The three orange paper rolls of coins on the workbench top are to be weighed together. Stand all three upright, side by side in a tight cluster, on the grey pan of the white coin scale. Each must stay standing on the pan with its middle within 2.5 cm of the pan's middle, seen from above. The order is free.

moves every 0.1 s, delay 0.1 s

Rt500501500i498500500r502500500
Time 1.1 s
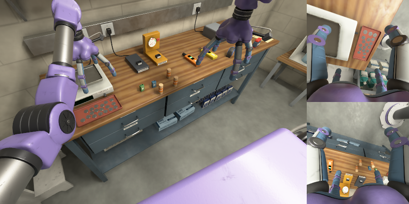C549 R577595394500600500400500495196t500390679i609500679m500609679r391500679 L423613394500600500600500505195t500610679i610500679m500390679r390500679

Rt500505501i492500502r508500502
Rt500529508i481500505r519500505
Rt500529508i481500505r519500505
Rt500529506i481500504r519500504
Rt500533501i481500503r519500503
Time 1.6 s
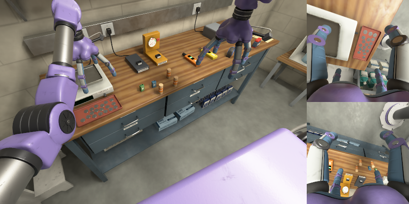C549 R577595394500600500400500495176t500414686i594500683m500609679r406500683 L423613394500600500600500505195t500610679i610500679m500390679r390500679

Rt500537496i481500502r519500502
Rt500537492i481500501r519500501
Rt500535488i481500500r519500500
Rt500533484i481500499r519500499
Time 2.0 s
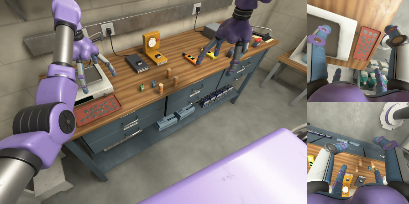C549 R577595394500600500400500495133t500457684i571500686m500609679r429500686 L423613394500600500600500505195t500610679i610500679m500390679r390500679

Rt500530482i481500498r519500498
Rt500524485i482500497r518500497
Rt500519488i482500496r518500496
Rt500517490i485500496r515500496
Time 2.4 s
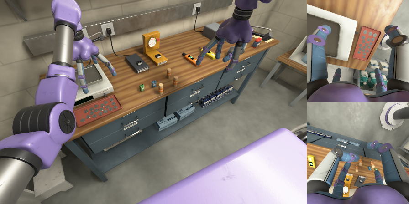C549 R577595394500600500400500495094t500496663i549500684m500609679r451500684 L423613394500600500600500505195t500610679i610500679m500390679r390500679

R498501501500499501500t500516489i489500496r511500496 L499500500
R492506504500497506500t500517481 L497500500
R485512508500496512500t500518477 L493501499500499500500
R477520516502495522500t500515480 L487502498500498501500
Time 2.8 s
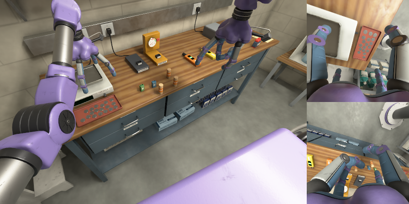C549 R575596395497600500400497493072t500518648i533500680m500609679r467500680 L423613394500600500600500505195t500610679i610500679m500390679r390500679

R471526523505495530500t500509485 L481503497499497501500
R475526527508498532500t500504490 L476502497499497501500
R481525527509501531500t500502493 L472502496499496501500
R485522522509503528500t500501496 L468503494499495502500
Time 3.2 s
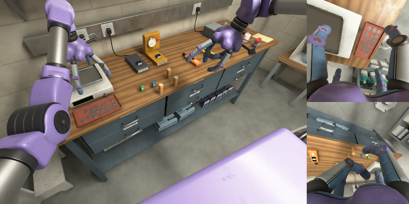C549 R564605403461592504409461486057t500533625i533500679m500609679r467500679 L415614393499600499600501509195t500610679i610500679m500390679r390500679

R488520518508505524500 L465504493499495502500
R489517514507504519500 L466504492500495502500
R488516512506504516500 L469503492500496502500
R488515510506503515500 L469502493499496502500
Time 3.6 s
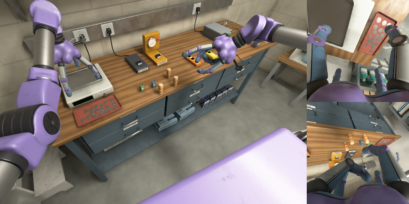C549 R557613411432572516427434484056t500534621i533500679m500609679r467500679 L401615391496600498599504516195t500610679i610500679m500390679r390500679

R489514507505504515500 L469501492499496502500
R490513507505504514500 L468502491499495502500
R487515507507505515500 L465503489499495502500
R481518508508506518500 L461502488499494502500
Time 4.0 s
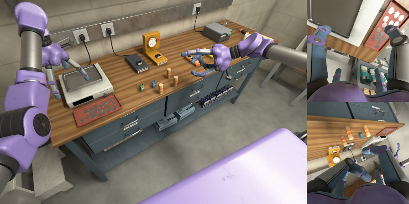C549 R552618415420554524441421482056t500534621i533500679m500609679r467500679 L388617387494600497597507522195t500610679i610500679m500390679r390500679

R478519507509507520500 L462501487499494502500
R475517507510509521500 L467501487499495502500
R475517506510511520500 L471501488499496502500
R476516506510516520500 L470501487499496502500
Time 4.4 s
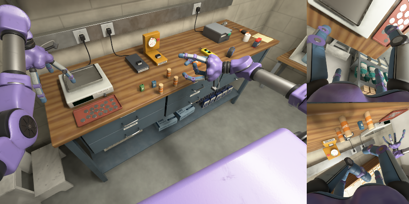C549 R543624418411526538463410475056t500534621i533500679m500609679r467500679 L373617382492600495595509530195t500610679i610500679m500390679r390500679

R478515507509521519500 L467500486499495502500
R486513506504524514500 L468500486500495502500
R492509506497523510500 L471500487500496502500
R496506504490521506500 L476500488499497502500
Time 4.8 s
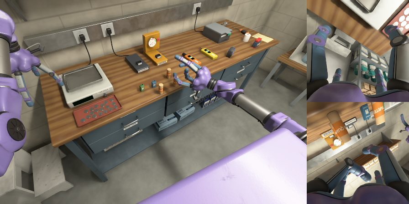C549 R535629422422499563479406472056t500534621i533500679m500609679r467500679 L359617376490599493593512536195t500610679i610500679m500390679r390500679

R497503503486518504500 L480499490499497502500
R497500500483515502500 L486499493
R496498499482512502500 L492500495500498501500
R497497499481510501500 L496500497
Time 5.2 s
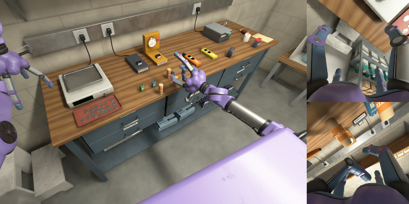C549 R534631424441507581482402495056t500534621i533500679m500609679r467500679 L350617372488599492591514540195t500610679i610500679m500390679r390500679

R498497499480509499500 L498500499
R501499498480507496500
R503502498481504494500
R505504498482501493500
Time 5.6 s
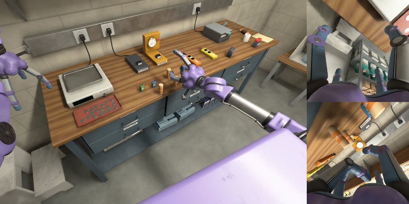C549 R534631424452531582482405525056t500534621i533500679m500609679r467500679 L349617371487599492590515541195t500610679i610500679m500390679r390500679

R506504498484497492500
R505503498488495492500
R503502498492494495500
R501501498495496497500
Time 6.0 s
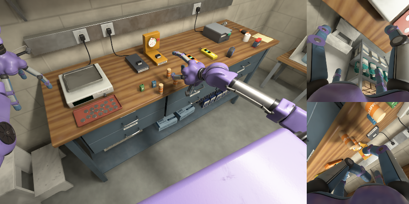C549 R536633422455553572472415545056t500534621i533500679m500609679r467500679 L349617371487599492590515541195t500610679i610500679m500390679r390500679

hold
hold
hold
hold
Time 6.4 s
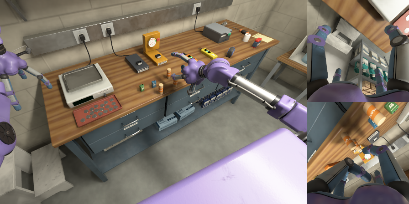C549 R536634422454557568468418547056t500534621i533500679m500609679r467500679 L349617371487599492590515541195t500610679i610500679m500390679r390500679

R499509502
R497519503
R496528504
R496530504
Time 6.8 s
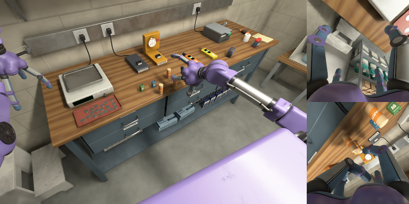C549 R536638422454557568468418548056t500534621i533500679m500609679r467500679 L349617371487599492590515541195t500610679i610500679m500390679r390500679

R497525503
R498516501
R499508500
hold
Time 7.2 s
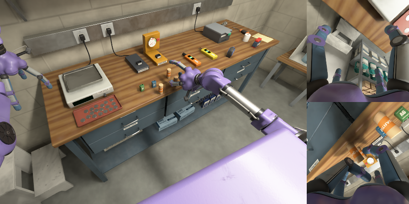C549 R534648424454557568468418547056t500534621i533500679m500609679r467500679 L349617371487599492590515541195t500610679i610500679m500390679r390500679

hold
hold
Ri492500501r508500501
hold
Ri492500500r508500500
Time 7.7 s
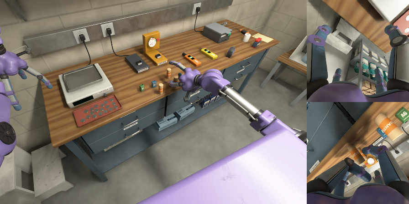C549 R534649424454557568468418547056t500534621i530500680m500609679r470500680 L349617371487599492590515541195t500610679i610500679m500390679r390500679

Ri491500499r509500499
Ri492500499r508500499
hold
Ri493500498r507500498
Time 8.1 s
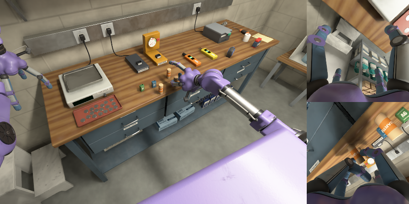C549 R534649424454557568468418547056t500534621i521500680m500609679r479500680 L349617371487599492590515541195t500610679i610500679m500390679r390500679

Ri490500496r510500496
Ri487500495r513500495
Ri485500493r515500493
Ri484500492r516500492
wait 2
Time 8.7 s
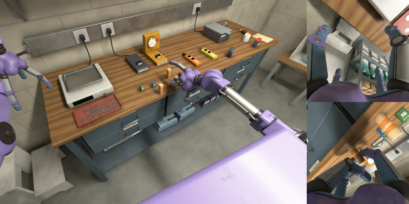C549 R534649424454557568468418547056t500534621i520500681m500609679r480500681 L349617371487599492590515541195t500610679i610500679m500390679r390500679

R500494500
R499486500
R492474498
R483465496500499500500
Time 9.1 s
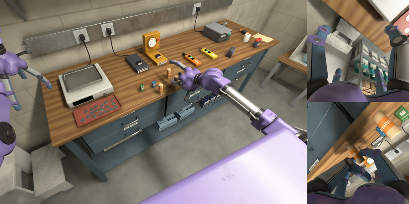C549 R534646424454557568468418547056t500534621i520499681m500609679r480499681 L349617371487599492590515541195t500610679i610500679m500390679r390500679

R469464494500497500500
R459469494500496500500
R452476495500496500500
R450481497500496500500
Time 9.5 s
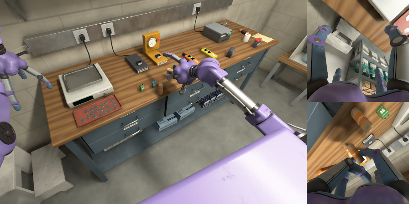C549 R523633421452557566466418546056t500534621i520499681m500609679r480499681 L349617371487599492590515541195t500610679i610500679m500390679r390500679

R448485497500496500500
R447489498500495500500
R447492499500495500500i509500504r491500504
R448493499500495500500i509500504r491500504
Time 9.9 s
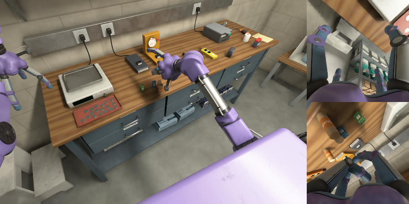C549 R501626420448557563463418544056t500534621i508500675m500609679r492500675 L349617371487599492590515541195t500610679i610500679m500390679r390500679

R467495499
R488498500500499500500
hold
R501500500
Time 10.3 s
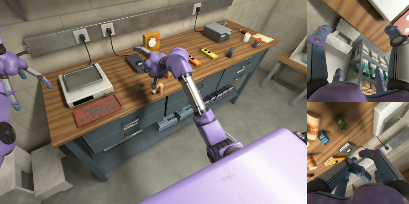C549 R486624420445558561461418542056t500534621i517500679m500609679r484500679 L349617371487599492590515541195t500610679i610500679m500390679r390500679

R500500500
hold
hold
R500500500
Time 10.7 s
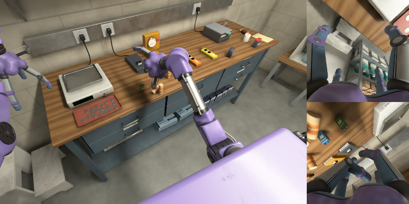C549 R486624420445557560461418542056t500534621i517500679m500609679r483500679 L349617371487599492590515541195t500610679i610500679m500390679r390500679

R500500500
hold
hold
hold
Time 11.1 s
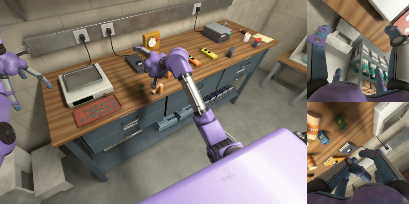C549 R486624420445557560461418542056t500534621i517500679m500609679r483500679 L349617371487599492590515541195t500610679i610500679m500390679r390500679

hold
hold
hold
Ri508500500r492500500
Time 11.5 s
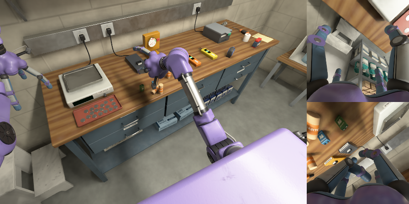C549 R486624420445557560461418542056t500534621i517500679m500609679r483500679 L349617371487599492590515541195t500610679i610500679m500390679r390500679

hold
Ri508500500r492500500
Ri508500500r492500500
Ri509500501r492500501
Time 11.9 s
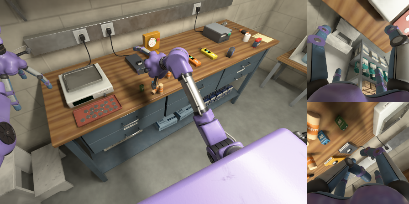C549 R486624420445557560461418542056t500534621i524500678m500609679r476500678 L349617371487599492590515541195t500610679i610500679m500390679r390500679

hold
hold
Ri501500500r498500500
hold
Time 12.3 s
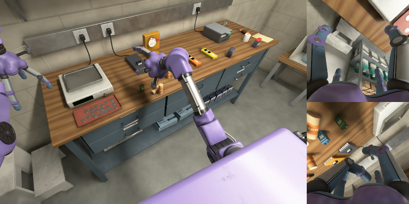C549 R486624420445557561461418542056t500534621i532500679m500609679r468500679 L349617371487599492590515541195t500610679i610500679m500390679r390500679

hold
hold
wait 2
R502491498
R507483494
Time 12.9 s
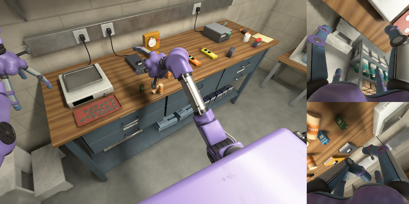C549 R486623420445557560461418542056t500534621i532500679m500609679r468500679 L349617371487599492590515541195t500610679i610500679m500390679r390500679

R519480487
R530487482500499500500
R535503480500497500500
R536520482500496500500
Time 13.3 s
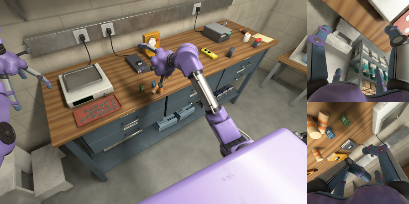C549 R495617414445557561461418542056t500534621i532500679m500609679r468500679 L349617371488599492590515541195t500610679i610500679m500390679r390500679

R535531483
R534535484499497501500
R528529487499497501500
R520520492
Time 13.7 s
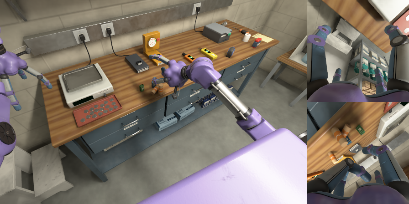C549 R509629407442557558459418540056t500534621i532500679m500609679r468500679 L349617371488599492590515541195t500610679i610500679m500390679r390500679

R511511495500499500500
R505505498
hold
hold
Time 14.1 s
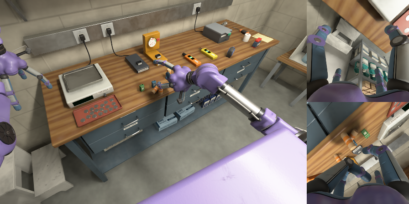C549 R514633405441557557459418540056t500534621i532500679m500609679r468500679 L349617371487599492590515541195t500610679i610500679m500390679r390500679

R500500500
hold
hold
R498509502
R495520504
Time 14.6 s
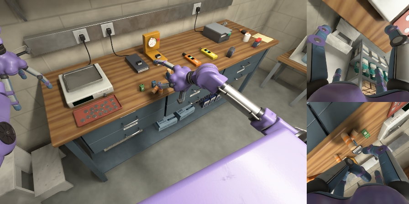C549 R514634405441557557459418540056t500534621i532500679m500609679r468500679 L349617371487599492590515541195t500610679i610500679m500390679r390500679

R494528505
R495531505
R496526503
R497517501
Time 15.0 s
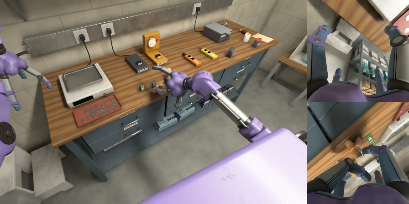C549 R511645407441557557459418540056t500534621i532500679m500609679r468500679 L349617371487599492590515541195t500610679i610500679m500390679r390500679

R500508500
hold
R500500500
hold
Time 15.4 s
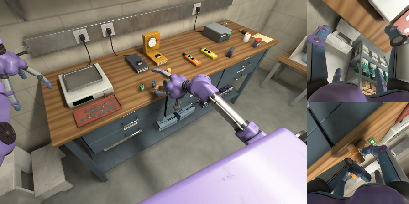C549 R511649407441557557459418540056t500534621i532500679m500609679r468500679 L349617371487599492590515541195t500610679i610500679m500390679r390500679

hold
Ri492500500r508500500
hold
Ri492500500r508500500
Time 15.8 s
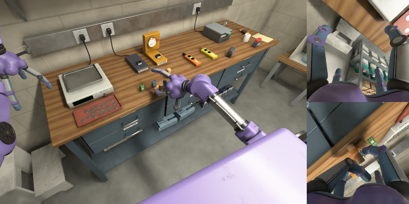C549 R511648408441557557459418540056t500534621i529500679m500609679r471500679 L349617371487599492590515541195t500610679i610500679m500390679r390500679

Ri492500500r508500500
Ri492500500r508500500
hold
Ri493500498r507500498
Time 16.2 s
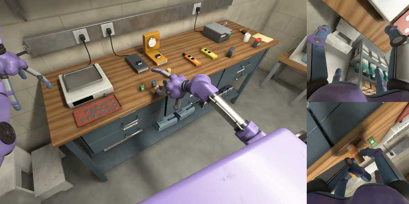C549 R511648408441557557459418540056t500534621i521500680m500609679r479500680 L349617371487599492590515541195t500610679i610500679m500390679r390500679

Ri490500496r510500496
Ri486500493r513500494
Ri484500491r515500493
Ri483499491r516500491
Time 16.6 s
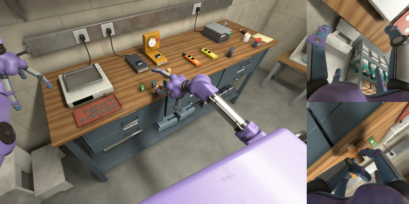C549 R511648407441557557459418540056t500534621i521500681m500609679r480500680 L349617371487599492590515541195t500610679i610500679m500390679r390500679

hold
hold
R500494500
R498486501
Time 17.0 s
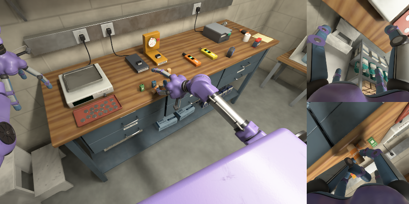C549 R511648407441557557459418540056t500534621i520500680m500609679r480500680 L349617371487599492590515541195t500610679i610500679m500390679r390500679

R491474502500499500500
R482465503
R470464505500498500500
R460468506500498500500
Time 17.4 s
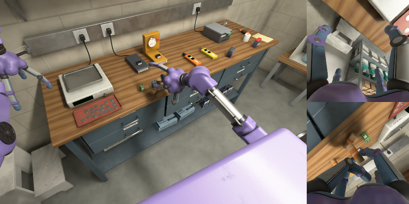C549 R506637409441557556459418540056t500534621i520498680m500609679r480499680 L349617371487599492590515541195t500610679i610500679m500390679r390500679

R453474508500497500500
R449479508500497500500
R447485508500497500500
R447487508501497500500
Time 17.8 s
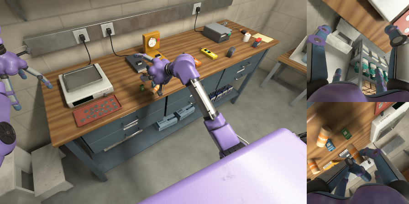C549 R486627412438557553457418538056t500534621i520499680m500609679r480499680 L349617371487599492590515541195t500610679i610500679m500390679r390500679

R448489509501497500500
R448491509500497500500
R447492508500496500500
R447493508500496500500
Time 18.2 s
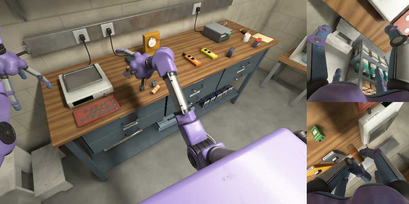C549 R463623416435557550455418535056t500534621i520498680m500609679r480499680 L349617371487599492590515541195t500610679i610500679m500390679r390500679

R447494509500497500500
R447495509500497500500
R447495509501497500500
R448496509501496500500
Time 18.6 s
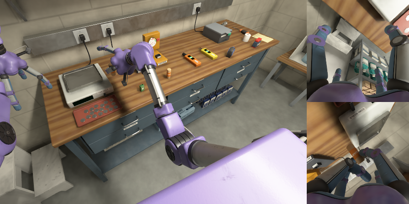C549 R440621419433558546452418533056t500534621i520498680m500609679r480499680 L349617371487599492590515541195t500610679i610500679m500390679r390500679

R448496509500497501500
R448496510500497501500
R448497509501497501500
R448497510501497500500
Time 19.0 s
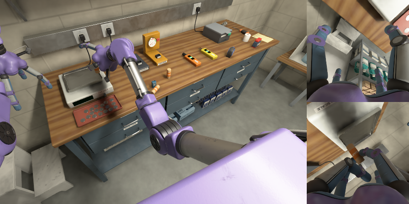C549 R417619423430558542451418530056t500534621i520498680m500609679r480499680 L349617371487599492590515541195t500610679i610500679m500390679r390500679

R449497510500498500500
R451496509500499501500
R463498507500499501500
R476498505
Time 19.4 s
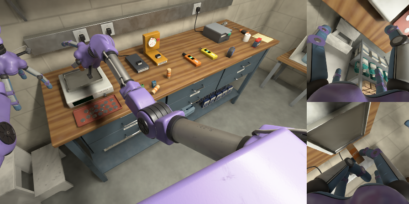C549 R395618426429558540450418528056t500534621i520498680m500609679r480499680 L349617371487599492590515541195t500610679i610500679m500390679r390500679

R490499505
R497499504
R501500502
hold
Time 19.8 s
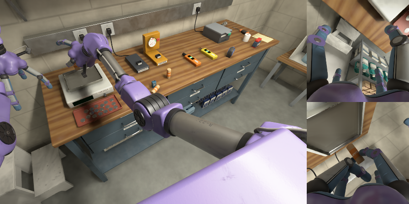C549 R390617428428558539450418528056t500534621i520498680m500609679r480499680 L349617371487599492590515541195t500610679i610500679m500390679r390500679

hold
R501500501
hold
R499504501
R497512503
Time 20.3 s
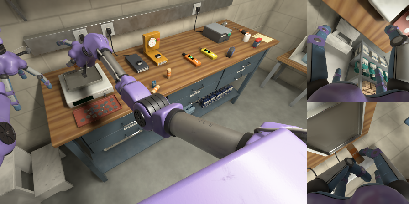C549 R391617428428557540450418528056t500534621i520498680m500609679r480499680 L349617371487599492590515541195t500610679i610500679m500390679r390500679

R496521504501500501500
R495526505
R496528504500500501500
R497525503500500501500
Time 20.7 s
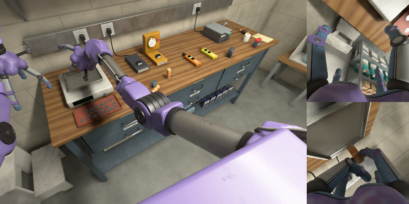C549 R389625429428557540451418528056t500534621i520498680m500609679r480499680 L349617371487599492590515541195t500610679i610500679m500390679r390500679

R498521502
R498513501
R499506500
hold
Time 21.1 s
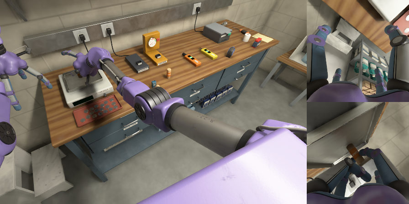C549 R388634431427556540451417527056t500534621i520498680m500609679r480499680 L349617371487599492590515541195t500610679i610500679m500390679r390500679

hold
hold
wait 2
Ri508500500r492500500
hold
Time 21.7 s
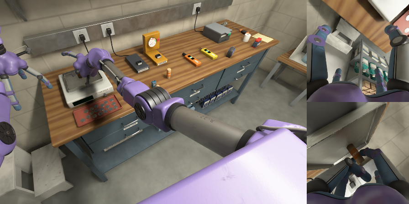C549 R388635430427556540451417527056t500534621i520499680m500609679r480499680 L349617371487599492590515541195t500610679i610500679m500390679r390500679

Rr492500500
R500501500i508500500r491500500
Ri506500500r494500500
Ri504501499
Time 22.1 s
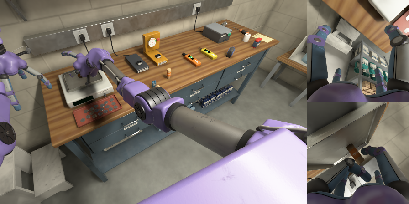C549 R388635430427556540451417527056t500534621i528499680m500609679r471499680 L349617371487599492590515541195t500610679i610500679m500390679r390500679

Rr499501500
hold
hold
Rr500500499
hold
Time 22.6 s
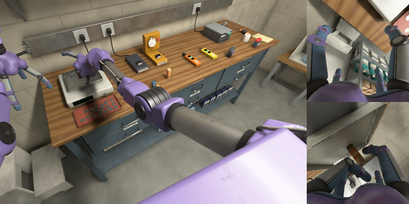C549 R388635430427556540451417527056t500534621i532500679m500609679r468500680 L349617371487599492590515541195t500610679i610500679m500390679r390500679

hold
R505493499
R513487497
R525487494500498499500
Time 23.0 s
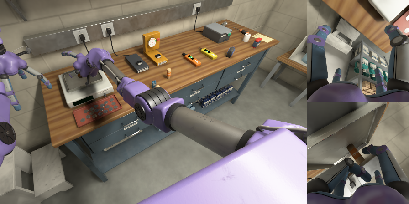C549 R388634430427556540451417528056t500534621i532500679m500609679r468500679 L349617371487599492590515541195t500610679i610500679m500390679r390500679

R535491492500496498500
R543494492501494497500
R548497492501491495500
R550500491501488493500
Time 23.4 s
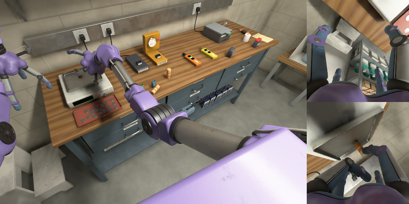C549 R402630427427558537448418525056t500534621i532500679m500609679r468500679 L349617371488599492590515541195t500610679i610500679m500390679r390500679

R551502492502487493500
R551503492502486492500
R552504492501485491500
R551504493501484491500
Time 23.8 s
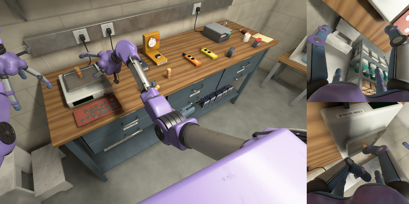C549 R423630423428564526436424512056t500534621i532500679m500609679r468500679 L349617371488599492590515541195t500610679i610500679m500390679r390500679

R551505493502483491500
R550506493502483491500
R550507493501484491500
R550506493501484490500
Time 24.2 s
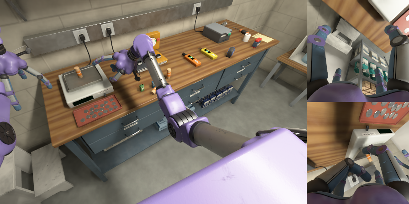C549 R445633419432573513426433494056t500534621i532500679m500609679r468500679 L349617371487599492590515541195t500610679i610500679m500390679r390500679

R550507492501484490500
R550507492501484491500
R550508493501484491500
R550509493501485491500
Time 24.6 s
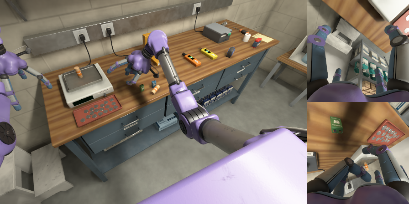C549 R466636414441581501421443475056t500534621i532500679m500609679r468500679 L349617371487599492590515541195t500610679i610500679m500390679r390500679

R550510492501485491500
R550511492501487492500
R549513492501488493500
R540513493501490495500
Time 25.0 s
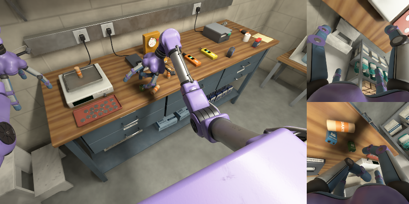C549 R487640411452588492422454458056t500534621i532500679m500609679r468500679 L349617371487599492590515541195t500610679i610500679m500390679r390500679

R527512496500494496500
R515509498500497498500
R506506499
hold
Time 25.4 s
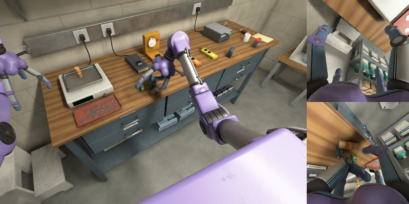C549 R500645408458590489424459450056t500534621i532500679m500609679r468500679 L349617371487599492590515541195t500610679i610500679m500390679r390500679

hold
hold
hold
hold
R499503500500497498500
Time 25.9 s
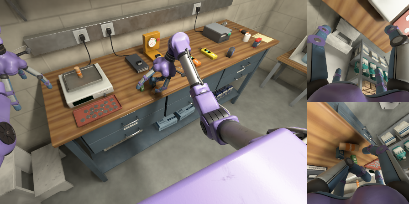C549 R500645408458590489424458450056t500534621i532500679m500609679r468500679 L349617371487599492590515541195t500610679i610500679m500390679r390500679

R499505501500493496500
R497507501500490494500
R497509501501489494500
R497510501501488493500
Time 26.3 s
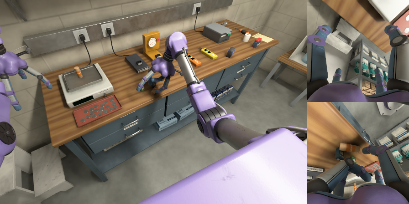C549 R500647408464592485427462443056t500534621i532500679m500609679r468500679 L349617371487599492590515541195t500610679i610500679m500390679r390500679

R498511501501488493500
R498510501501488493500
R499511500501488493500
R498510500501490494500
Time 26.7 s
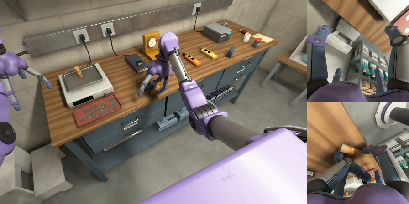C549 R499652409475595481435469430056t500534621i532500679m500609679r468500679 L349617371487599492590515541195t500610679i610500679m500390679r390500679

R499510500501493495500
R500508500
R500505500
R500503500500500500500
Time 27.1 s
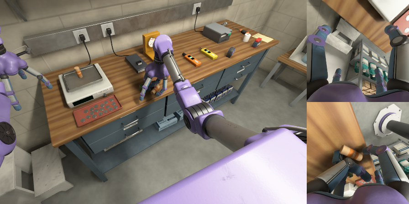C549 R499656409484597480441474423056t500534621i532500679m500609679r468500679 L349617371487599492590515541195t500610679i610500679m500390679r390500679

hold
hold
Ri501499500
hold
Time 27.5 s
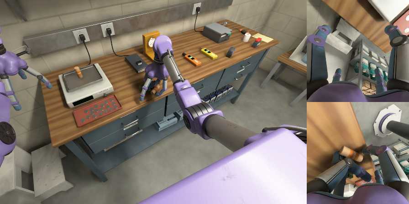C549 R499657409484597479441474423056t500534621i532500679m500609679r468500679 L349617371487599492590515541195t500610679i610500679m500390679r390500679

Ri492500500r508500500
hold
Rr508500500
Rr508500500
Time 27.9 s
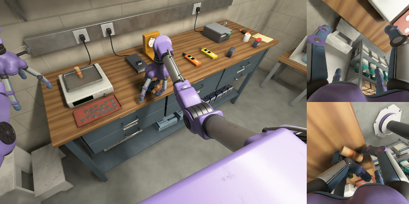C549 R499657409484597479441474423056t500534621i527500679m500609679r473500679 L349617371487599492590515541195t500610679i610500679m500390679r390500679

Ri499499500r508500500
Rr508500500
Ri499500500r508500499
Rr508499499
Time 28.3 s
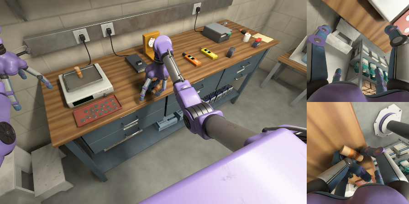C549 R499657409484597480441474423056t500534621i525500679m500609679r481500680 L349617371487599492590515541195t500610679i610500679m500390679r390500679

Ri498500500r509499498
Rr508498497
Rr506498496
Rr499497498
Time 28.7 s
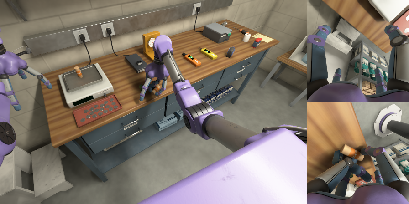C549 R499656409484597480441474423056t500534621i526500680m500609679r484500680 L349617371487599492590515541195t500610679i610500679m500390679r390500679

Rr494497500
Rr493498500
Rr496500499
Rr499502499
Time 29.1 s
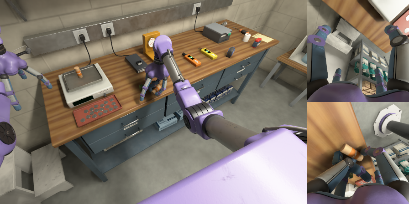C549 R499657409484597480441474423056t500534621i525500680m500609679r480498679 L349617371487599492590515541195t500610679i610500679m500390679r390500679

Rr503503500
Rr504502500
Rr504500500
Ri493499499r508499500
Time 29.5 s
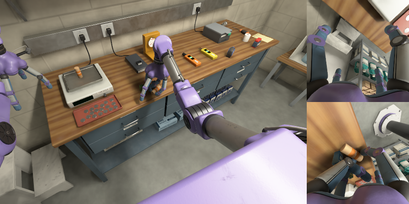C549 R499657409484597479441474423056t500534621i524500680m500609679r480501679 L349617371487599492590515541195t500610679i610500679m500390679r390500679

Ri491499498r508499499
Ri490499497r508499499
Ri489499494r508499499
Ri490498495r509499498
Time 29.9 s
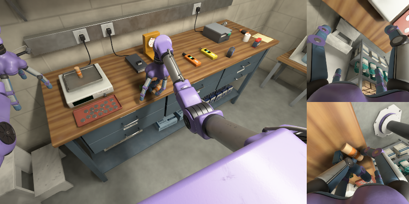C549 R499656409484597480441474423056t500534621i524500681m500609679r483500681 L349617371487599492590515541195t500610679i610500679m500390679r390500679

Ri492498495r512499495
Ri492499495r515499492
Ri492500495r514499492
Ri490501495r513499493
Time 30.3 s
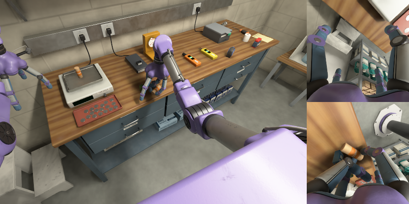C549 R499656409484597480441474423056t500534621i525499681m500609679r485500682 L349617371487599492590515541195t500610679i610500679m500390679r390500679

hold
hold
R500498499500501500500
R500493499500503502500
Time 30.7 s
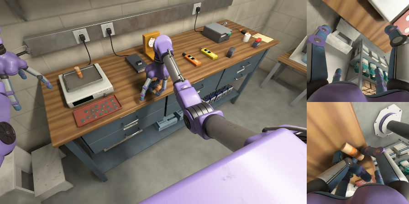C549 R499656409484597480441474423056t500534621i526499680m500609679r486500681 L349617371487599492590515541195t500610679i610500679m500390679r390500679

R501488499499508504500
R502484499499512507500
R502483499499515509500
R502482499499517509500
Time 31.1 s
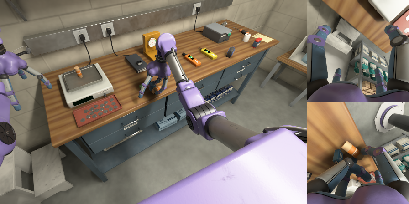C549 R499652408477595481435470430056t500534621i527499680m500609679r486499681 L349617371487599492590515541195t500610679i610500679m500390679r390500679

R501483499499517510500
R501483498499517510500
R502483498499517510500
R501481498499516510500
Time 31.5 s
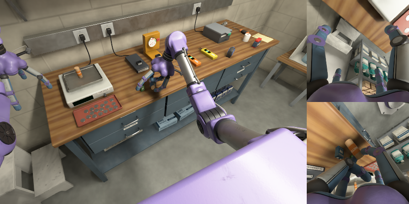C549 R499645408460591489424460448056t500534621i527499680m500609679r486498681 L349617371487599492590515541195t500610679i610500679m500390679r390500679

R499480498499516510500
R495480498499517510500
R490482499499517510500
R486485501499517510500
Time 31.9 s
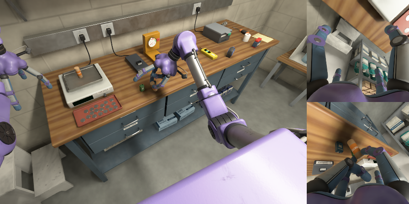C549 R498637407446584500420449468056t500534621i527500680m500609679r486498681 L349617371487599492590515541195t500610679i610500679m500390679r390500679

R483487501499517510500
R482490501499517510500
R479491503499516510500
R476493504499516510500
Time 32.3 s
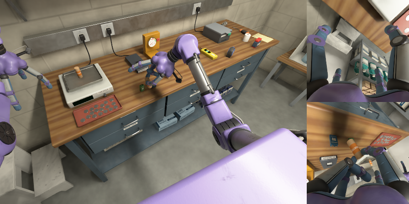C549 R491631408436576513423438489056t500534621i527499680m500609679r486498681 L349617371487599492590515541195t500610679i610500679m500390679r390500679

R472494506499517510500
R469496507500517510500
R467499508500517510500
R467502509500517510500
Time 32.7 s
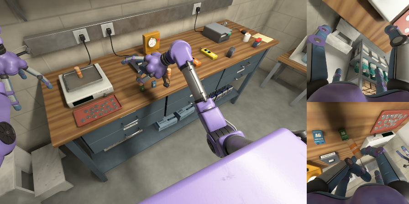C549 R479628412431567528432427508056t500534621i527499680m500609679r486498681 L349617371487599492590515541195t500610679i610500679m500390679r390500679

R468504510500517510500
R468507511500517509500
R469511511500517509500
R471515511500517509500
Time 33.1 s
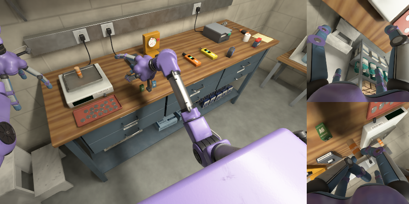C549 R466629417432557545447419523056t500534621i527499680m500609679r486497681 L349617371487599492590515541195t500610679i610500679m500390679r390500679

R476520510500514508500
R480522508500510505500
R488519505500506503500
R494513502
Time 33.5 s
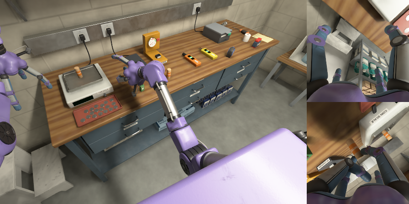C549 R455637422436551557462414533056t500534621i527499680m500609679r486497681 L349617371487599492590515541195t500610679i610500679m500390679r390500679

R498507500
R499503500
hold
hold
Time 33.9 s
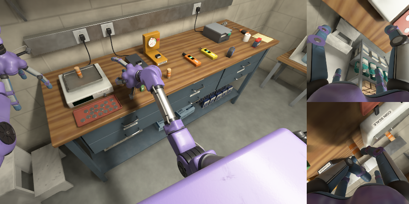C549 R454640422436550559464413534056t500534621i527499680m500609679r486497681 L349617371487599492590515541195t500610679i610500679m500390679r390500679

R500494500
R498488500
R490479501
R482473503500498499500
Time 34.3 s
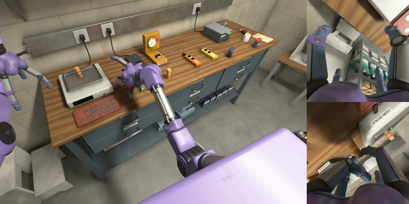C549 R453638422436550559464413534056t500534621i527499680m500609679r486497681 L349617371487599492590515541195t500610679i610500679m500390679r390500679

R472471505500495499500
R465474507500492499500
R460478508500490499500
R458481508500489498500
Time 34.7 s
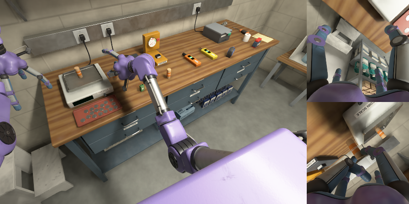C549 R442627424433550555460414531056t500534621i527499680m500609679r486497681 L349617371487599492590515541195t500610679i610500679m500390679r390500679

R458485508500488498500
R457487508501488498500
R457490509501488498500
R456492509500488499500
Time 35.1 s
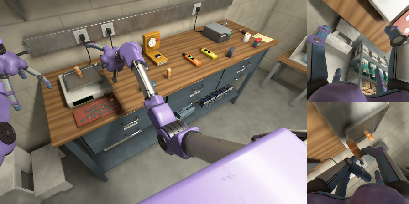C549 R424621428427553543453415524056t500534621i527499680m500609679r486497681 L349617371487599492590515541195t500610679i610500679m500390679r390500679

R458498509500489499500
R461503509500491499500
R470507507500493499500
R480508506501496499500
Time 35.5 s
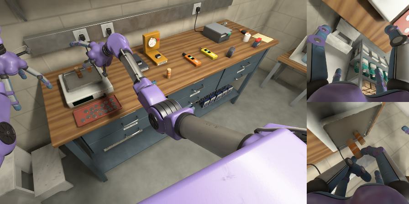C549 R406620431422554531448416516056t500534621i527499680m500609679r486497681 L349617371487599492590515541195t500610679i610500679m500390679r390500679

R490507503
R496504502500500500500
hold
hold
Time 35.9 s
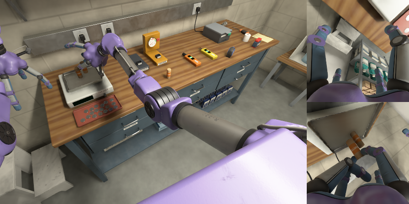C549 R400622433421555528447416513056t500534621i527499680m500609679r486497681 L349617371487599492590515541195t500610679i610500679m500390679r390500679

hold
R497505501
R493512502
R492516502501500500500
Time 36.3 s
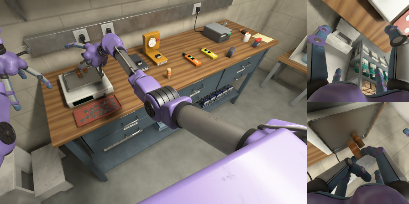C549 R399623433421555528447416513056t500534621i527499680m500609679r486497681 L349617371487599492590515541195t500610679i610500679m500390679r390500679

R493517502
R496515502
R498509501
R500504500
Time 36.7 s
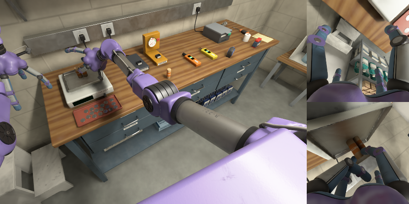C549 R396630434421555528447416512056t500534621i527499680m500609679r486497681 L349617371487599492590515541195t500610679i610500679m500390679r390500679

hold
hold
hold
hold
Ri505500500r492500501
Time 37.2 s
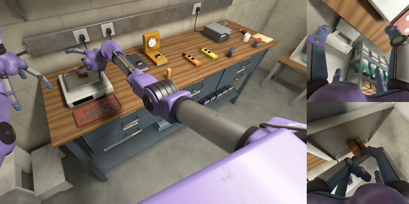C549 R396631434421555529447416512056t500534621i527500680m500609679r486498681 L349617371487599492590515541195t500610679i610500679m500390679r390500679

Ri507500500
Ri508500500r492500501
R500501500i504500500r492500500
Ri500500499r492501500
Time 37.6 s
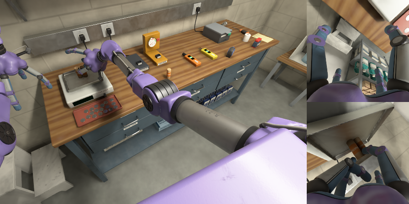C549 R396631434421555528447416512056t500534621i532500680m500609679r479498681 L349617371487599492590515541195t500610679i610500679m500390679r390500679

Rr492501500
Rr492501500
Rr494501499
hold
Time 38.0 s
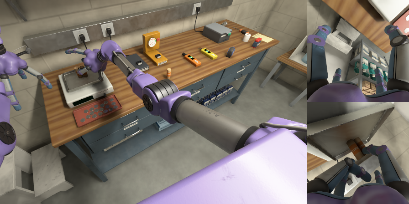C549 R396631434421555528447416512056t500534621i532500679m500609679r470499681 L349617371487599492590515541195t500610679i610500679m500390679r390500679

Rr499500499
Rr500500499
hold
hold
R504492499
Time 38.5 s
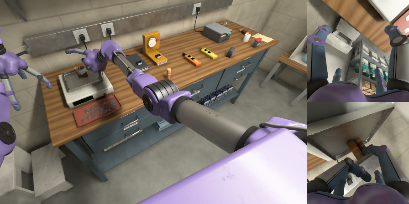C549 R396631434421555528447416512056t500534621i532500679m500609679r468500679 L349617371487599492590515541195t500610679i610500679m500390679r390500679

R512486498
R526484498499500499500
R538487499499501498500
R546490501499503498500
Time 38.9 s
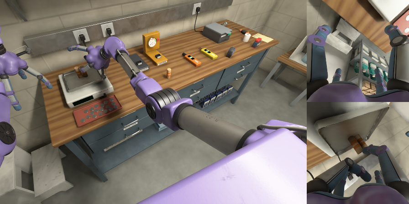C549 R404626433422556529446417513056t500534621i532500679m500609679r468500679 L349617371487599492590515541195t500610679i610500679m500390679r390500679

R550495502498504498500
R553498503497505497500
R554500504497505497500
R553501504497506496500
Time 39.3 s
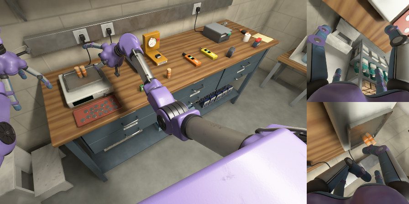C549 R425624434426559532444420519056t500534621i532500679m500609679r468500679 L349617371488599492590515541195t500610679i610500679m500390679r390500679

R553502504496506496500
R553503504496506496500
R554504505496507496500
R554504505496507495500
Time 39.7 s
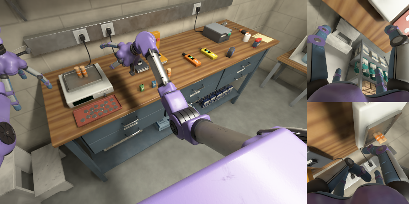C549 R448625435433565536442424528056t500534621i532500679m500609679r468500679 L349617371488599492590515541195t500610679i610500679m500390679r390500679

R553504505496507495500
R553505505496507495500
R553506505496507495500
R553505505496507495500
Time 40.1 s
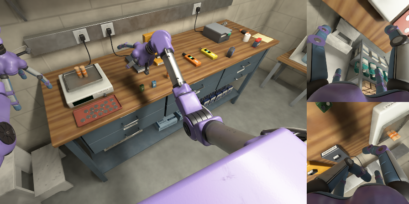C549 R471627437441571539440430539056t500534621i532500679m500609679r468500679 L349617371487599492590515541195t500610679i610500679m500390679r390500679

R553505505496507496500
R553505505496507496500
R553506505496506496500
R552506505497506496500
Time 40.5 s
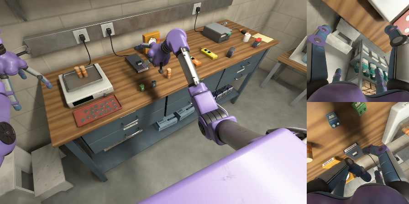C549 R494629439450576541441435549056t500534621i532500679m500609679r468500679 L349617371487599492590515541195t500610679i610500679m500390679r390500679

R552506505497506496500
R552506504497506496500
R552505505497505497500
R543504504498504497500
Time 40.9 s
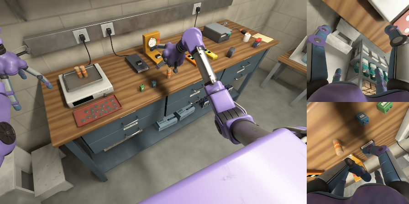C549 R516632441458581541442441556056t500534621i532500679m500609679r468500679 L349617371487599492590515541195t500610679i610500679m500390679r390500679

R530503503
R515501501499501499500
R507501501
hold
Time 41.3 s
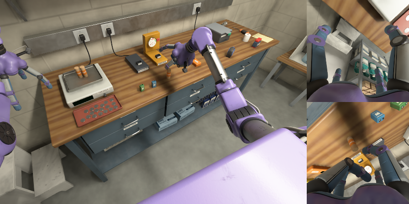C549 R527633442460582541443443559056t500534621i532500679m500609679r468500679 L349617371487599492590515541195t500610679i610500679m500390679r390500679

R500500500
hold
hold
R498509502
R496519505
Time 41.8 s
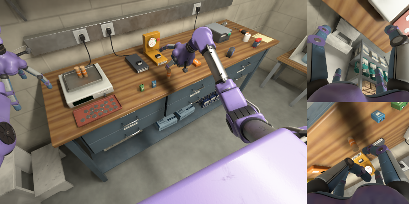C549 R528633442461582541443443559056t500534621i532500679m500609679r468500679 L349617371487599492590515541195t500610679i610500679m500390679r390500679

R494529506
R494531505
R496526503
R498517502
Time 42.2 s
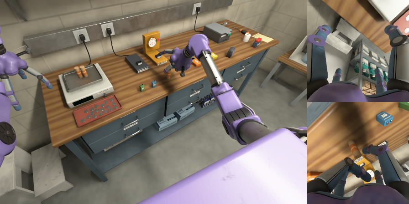C549 R525643444460582540443443559056t500534621i532500679m500609679r468500679 L349617371487599492590515541195t500610679i610500679m500390679r390500679

R500508501
R500502500
hold
hold
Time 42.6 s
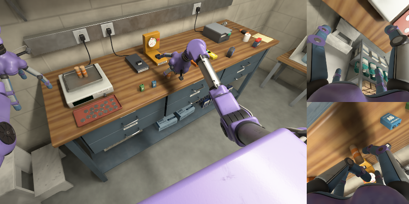C549 R525648444460582541443443559056t500534621i532500679m500609679r468500679 L349617371487599492590515541195t500610679i610500679m500390679r390500679

hold
Ri492500501r508500501
hold
Ri492500500r508500500
Ri491500499r509500499
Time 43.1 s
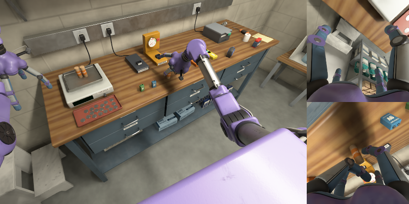C549 R525648444461582541443443559056t500534621i528500681m500609679r472500680 L349617371487599492590515541195t500610679i610500679m500390679r390500679

Ri492500499r508500499
Ri494500499r506500499
Ri492500497r506500498
Ri489500495r510500496
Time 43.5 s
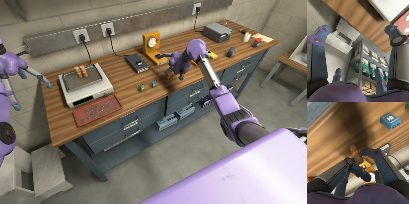C549 R525648444461582541443443559056t500534621i521500681m500609679r479500680 L349617371487599492590515541195t500610679i610500679m500390679r390500679

Ri486500494r513501495
Ri485500492r514501493
Ri484500491r516501491
Ri483500491r516500491
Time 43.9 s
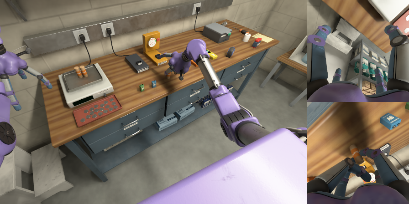C549 R525648444461582541443443559056t500534621i520500681m500609679r480500681 L349617371487599492590515541195t500610679i610500679m500390679r390500679

hold
R500497500
R499491500
R495480499
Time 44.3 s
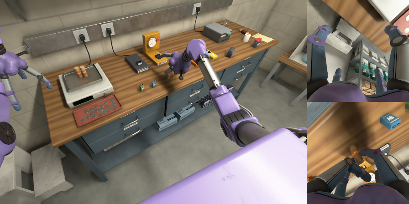C549 R525647444461582541443443559056t500534621i520500680m500609679r480500680 L349617371487599492590515541195t500610679i610500679m500390679r390500679

R488469498
R477465496
R466466494500499500500
R457472492
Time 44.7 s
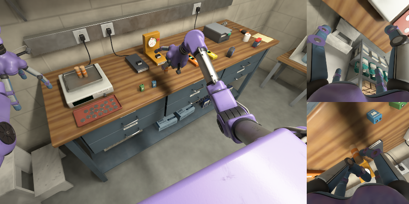C549 R518635443460582541443443559056t500534621i520499680m500609679r480500680 L349617371487599492590515541195t500610679i610500679m500390679r390500679

R453477492500499500500
R451482492
R450485491499499500500
R449488491499498500500
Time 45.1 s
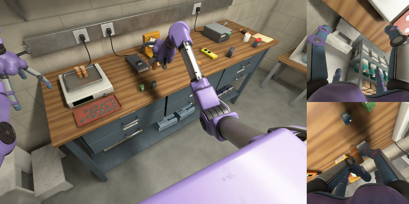C549 R498626440460582540442443558056t500534621i520499680m500609679r480500680 L349617371487599492590515541195t500610679i610500679m500390679r390500679

R449490491
R449491491500499501500
R449492490500499501500
R449494490500498500500
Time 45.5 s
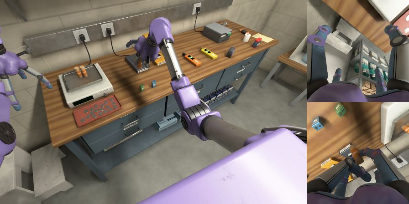C549 R476622436459582539441443558056t500534621i520499680m500609679r480500680 L349617371487599492590515541195t500610679i610500679m500390679r390500679

R448494491
R448495491
R448496491500499501500
R448497491500498501500
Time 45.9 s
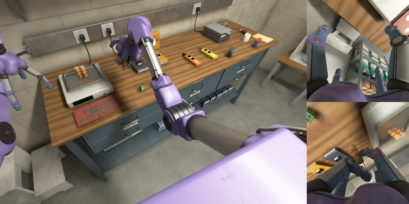C549 R454620432458583538440444557056t500534621i520499680m500609679r480500680 L349617371487599492590515541195t500610679i610500679m500390679r390500679

R449497491
R449498490501499500500
R448499490
R448500491500499501500
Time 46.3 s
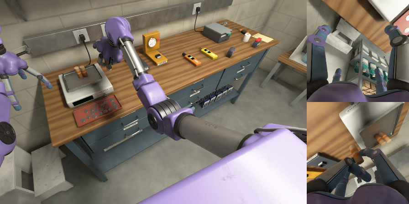C549 R432620429457583537439444556056t500534621i520499680m500609679r480500680 L349617371487599492590515541195t500610679i610500679m500390679r390500679

R448501492500499501500
R450505492
R450508492501499501500
R458510494
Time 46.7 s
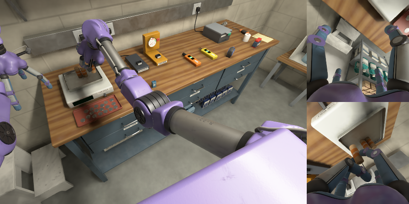C549 R410621425457583536438444555056t500534621i520499680m500609679r480500680 L349617371487599492590515541195t500610679i610500679m500390679r390500679

R472511497
R486509499
R495505500
hold
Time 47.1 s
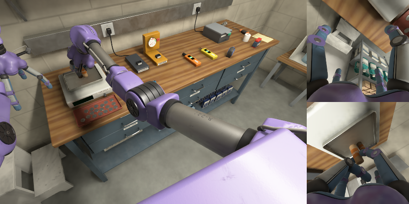C549 R399625424456582536438443554056t500534621i520499680m500609679r480500680 L349617371487599492590515541195t500610679i610500679m500390679r390500679

R500500500500499500500
hold
hold
hold
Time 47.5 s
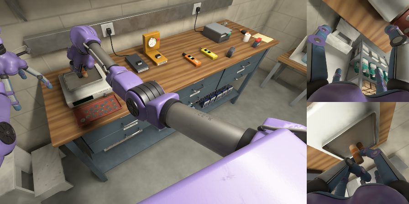C549 R399626424456582536438443554056t500534621i520499680m500609679r480500680 L349617371487599492590515541195t500610679i610500679m500390679r390500679

R498504501500504500500
R496509502500508500500
R494511501500511501500
R494511501500512501500
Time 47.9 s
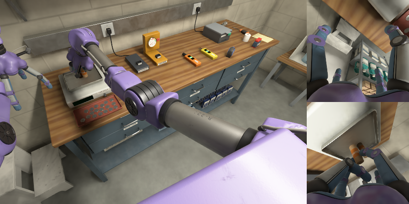C549 R398628425459582539442443559056t500534621i520499680m500609679r480500680 L349617371487599492590515541195t500610679i610500679m500390679r390500679

R494513501500511500500
R495512502500509500500
R497508501501505500500
R498505500
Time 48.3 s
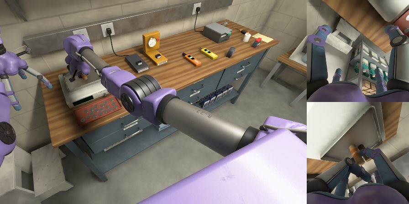C549 R396634425464582544452443567056t500534621i520499680m500609679r480500680 L349617371487599492590515541195t500610679i610500679m500390679r390500679

R499502500500500500500
hold
hold
hold
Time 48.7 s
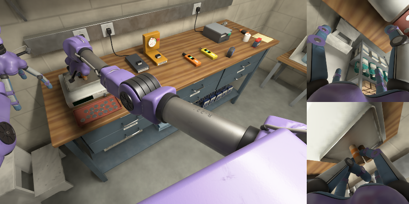C549 R396634426465582545452443567056t500534621i520499680m500609679r480500680 L349617371487599492590515541195t500610679i610500679m500390679r390500679

Ri508500500r492500500
hold
Rr492500500
R500501500i508500500r492500500
Ri506500500r494500500
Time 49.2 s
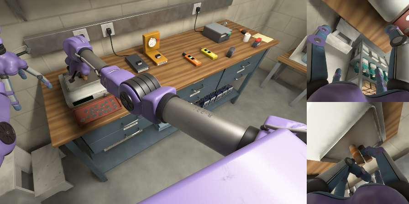C549 R396634426465582545452443567056t500534621i526500680m500609679r473500680 L349617371487599492590515541195t500610679i610500679m500390679r390500679

Ri504500499
Rr498500499
Rr500500499
hold
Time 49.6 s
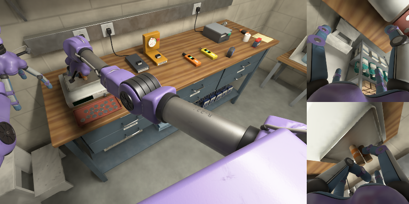C549 R396635426465582545452443567056t500534621i532500679m500609679r468500679 L349617371487599492590515541195t500610679i610500679m500390679r390500679

hold
hold
R501496499500499500500
R502492499500497500500
R504487499501493500500
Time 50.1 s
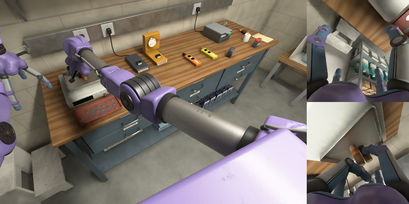C549 R396634425464582545452443566056t500534621i532500679m500609679r468500679 L349617371487599492590515541195t500610679i610500679m500390679r390500679

R507483500502488501500
R510481500502485501500
R513479501502484501500
R518476501501486501500
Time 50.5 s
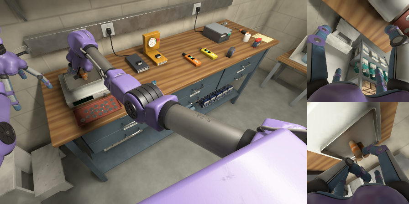C549 R398627425457581540443441557056t500534621i532500679m500609679r468500679 L349617371487599492590515541195t500610679i610500679m500390679r390500679

R524474502500489501500
R529474504500491501500
R532476505501492501500
R535480506501493500500
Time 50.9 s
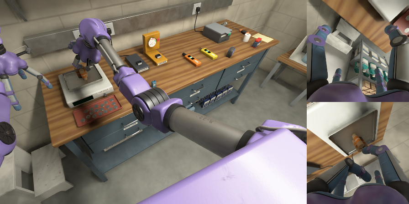C549 R407616425449579534435439545056t500534621i532500679m500609679r468500679 L349617371487599492590515541195t500610679i610500679m500390679r390500679

R534483506500493500500
R527489505499494500500
R519493504500496500500
R510497503
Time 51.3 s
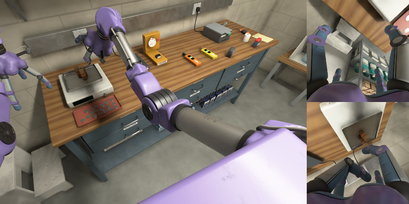C549 R421609427446579529431438537056t500534621i532500679m500609679r468500679 L349617371487599492590515541195t500610679i610500679m500390679r390500679

R504499501
R501500501499500500500
hold
hold
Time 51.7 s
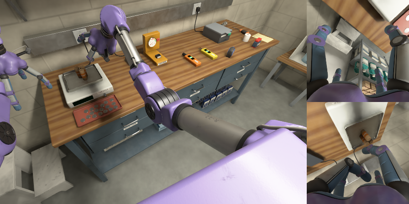C549 R423608428445579529430438536056t500534621i532500679m500609679r468500679 L349617371487599492590515541195t500610679i610500679m500390679r390500679

hold
hold
hold
hold
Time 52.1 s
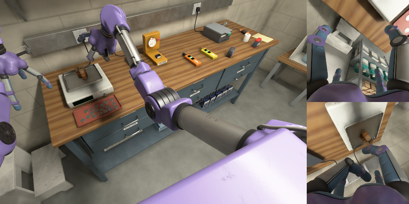C549 R423608428445579528430438536056t500534621i532500679m500609679r468500679 L349617371487599492590515541195t500610679i610500679m500390679r390500679

hold
hold
hold
hold
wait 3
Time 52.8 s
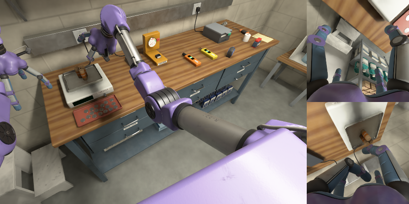C549 R423608428445579528430438536056t500534621i532500679m500609679r468500679 L349617371487599492590515541195t500610679i610500679m500390679r390500679

hold
hold
hold
hold
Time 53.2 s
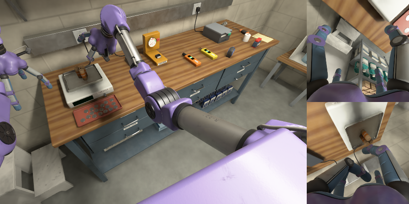C549 R423608428445579528430438536056t500534621i532500679m500609679r468500679 L349617371487599492590515541195t500610679i610500679m500390679r390500679

done
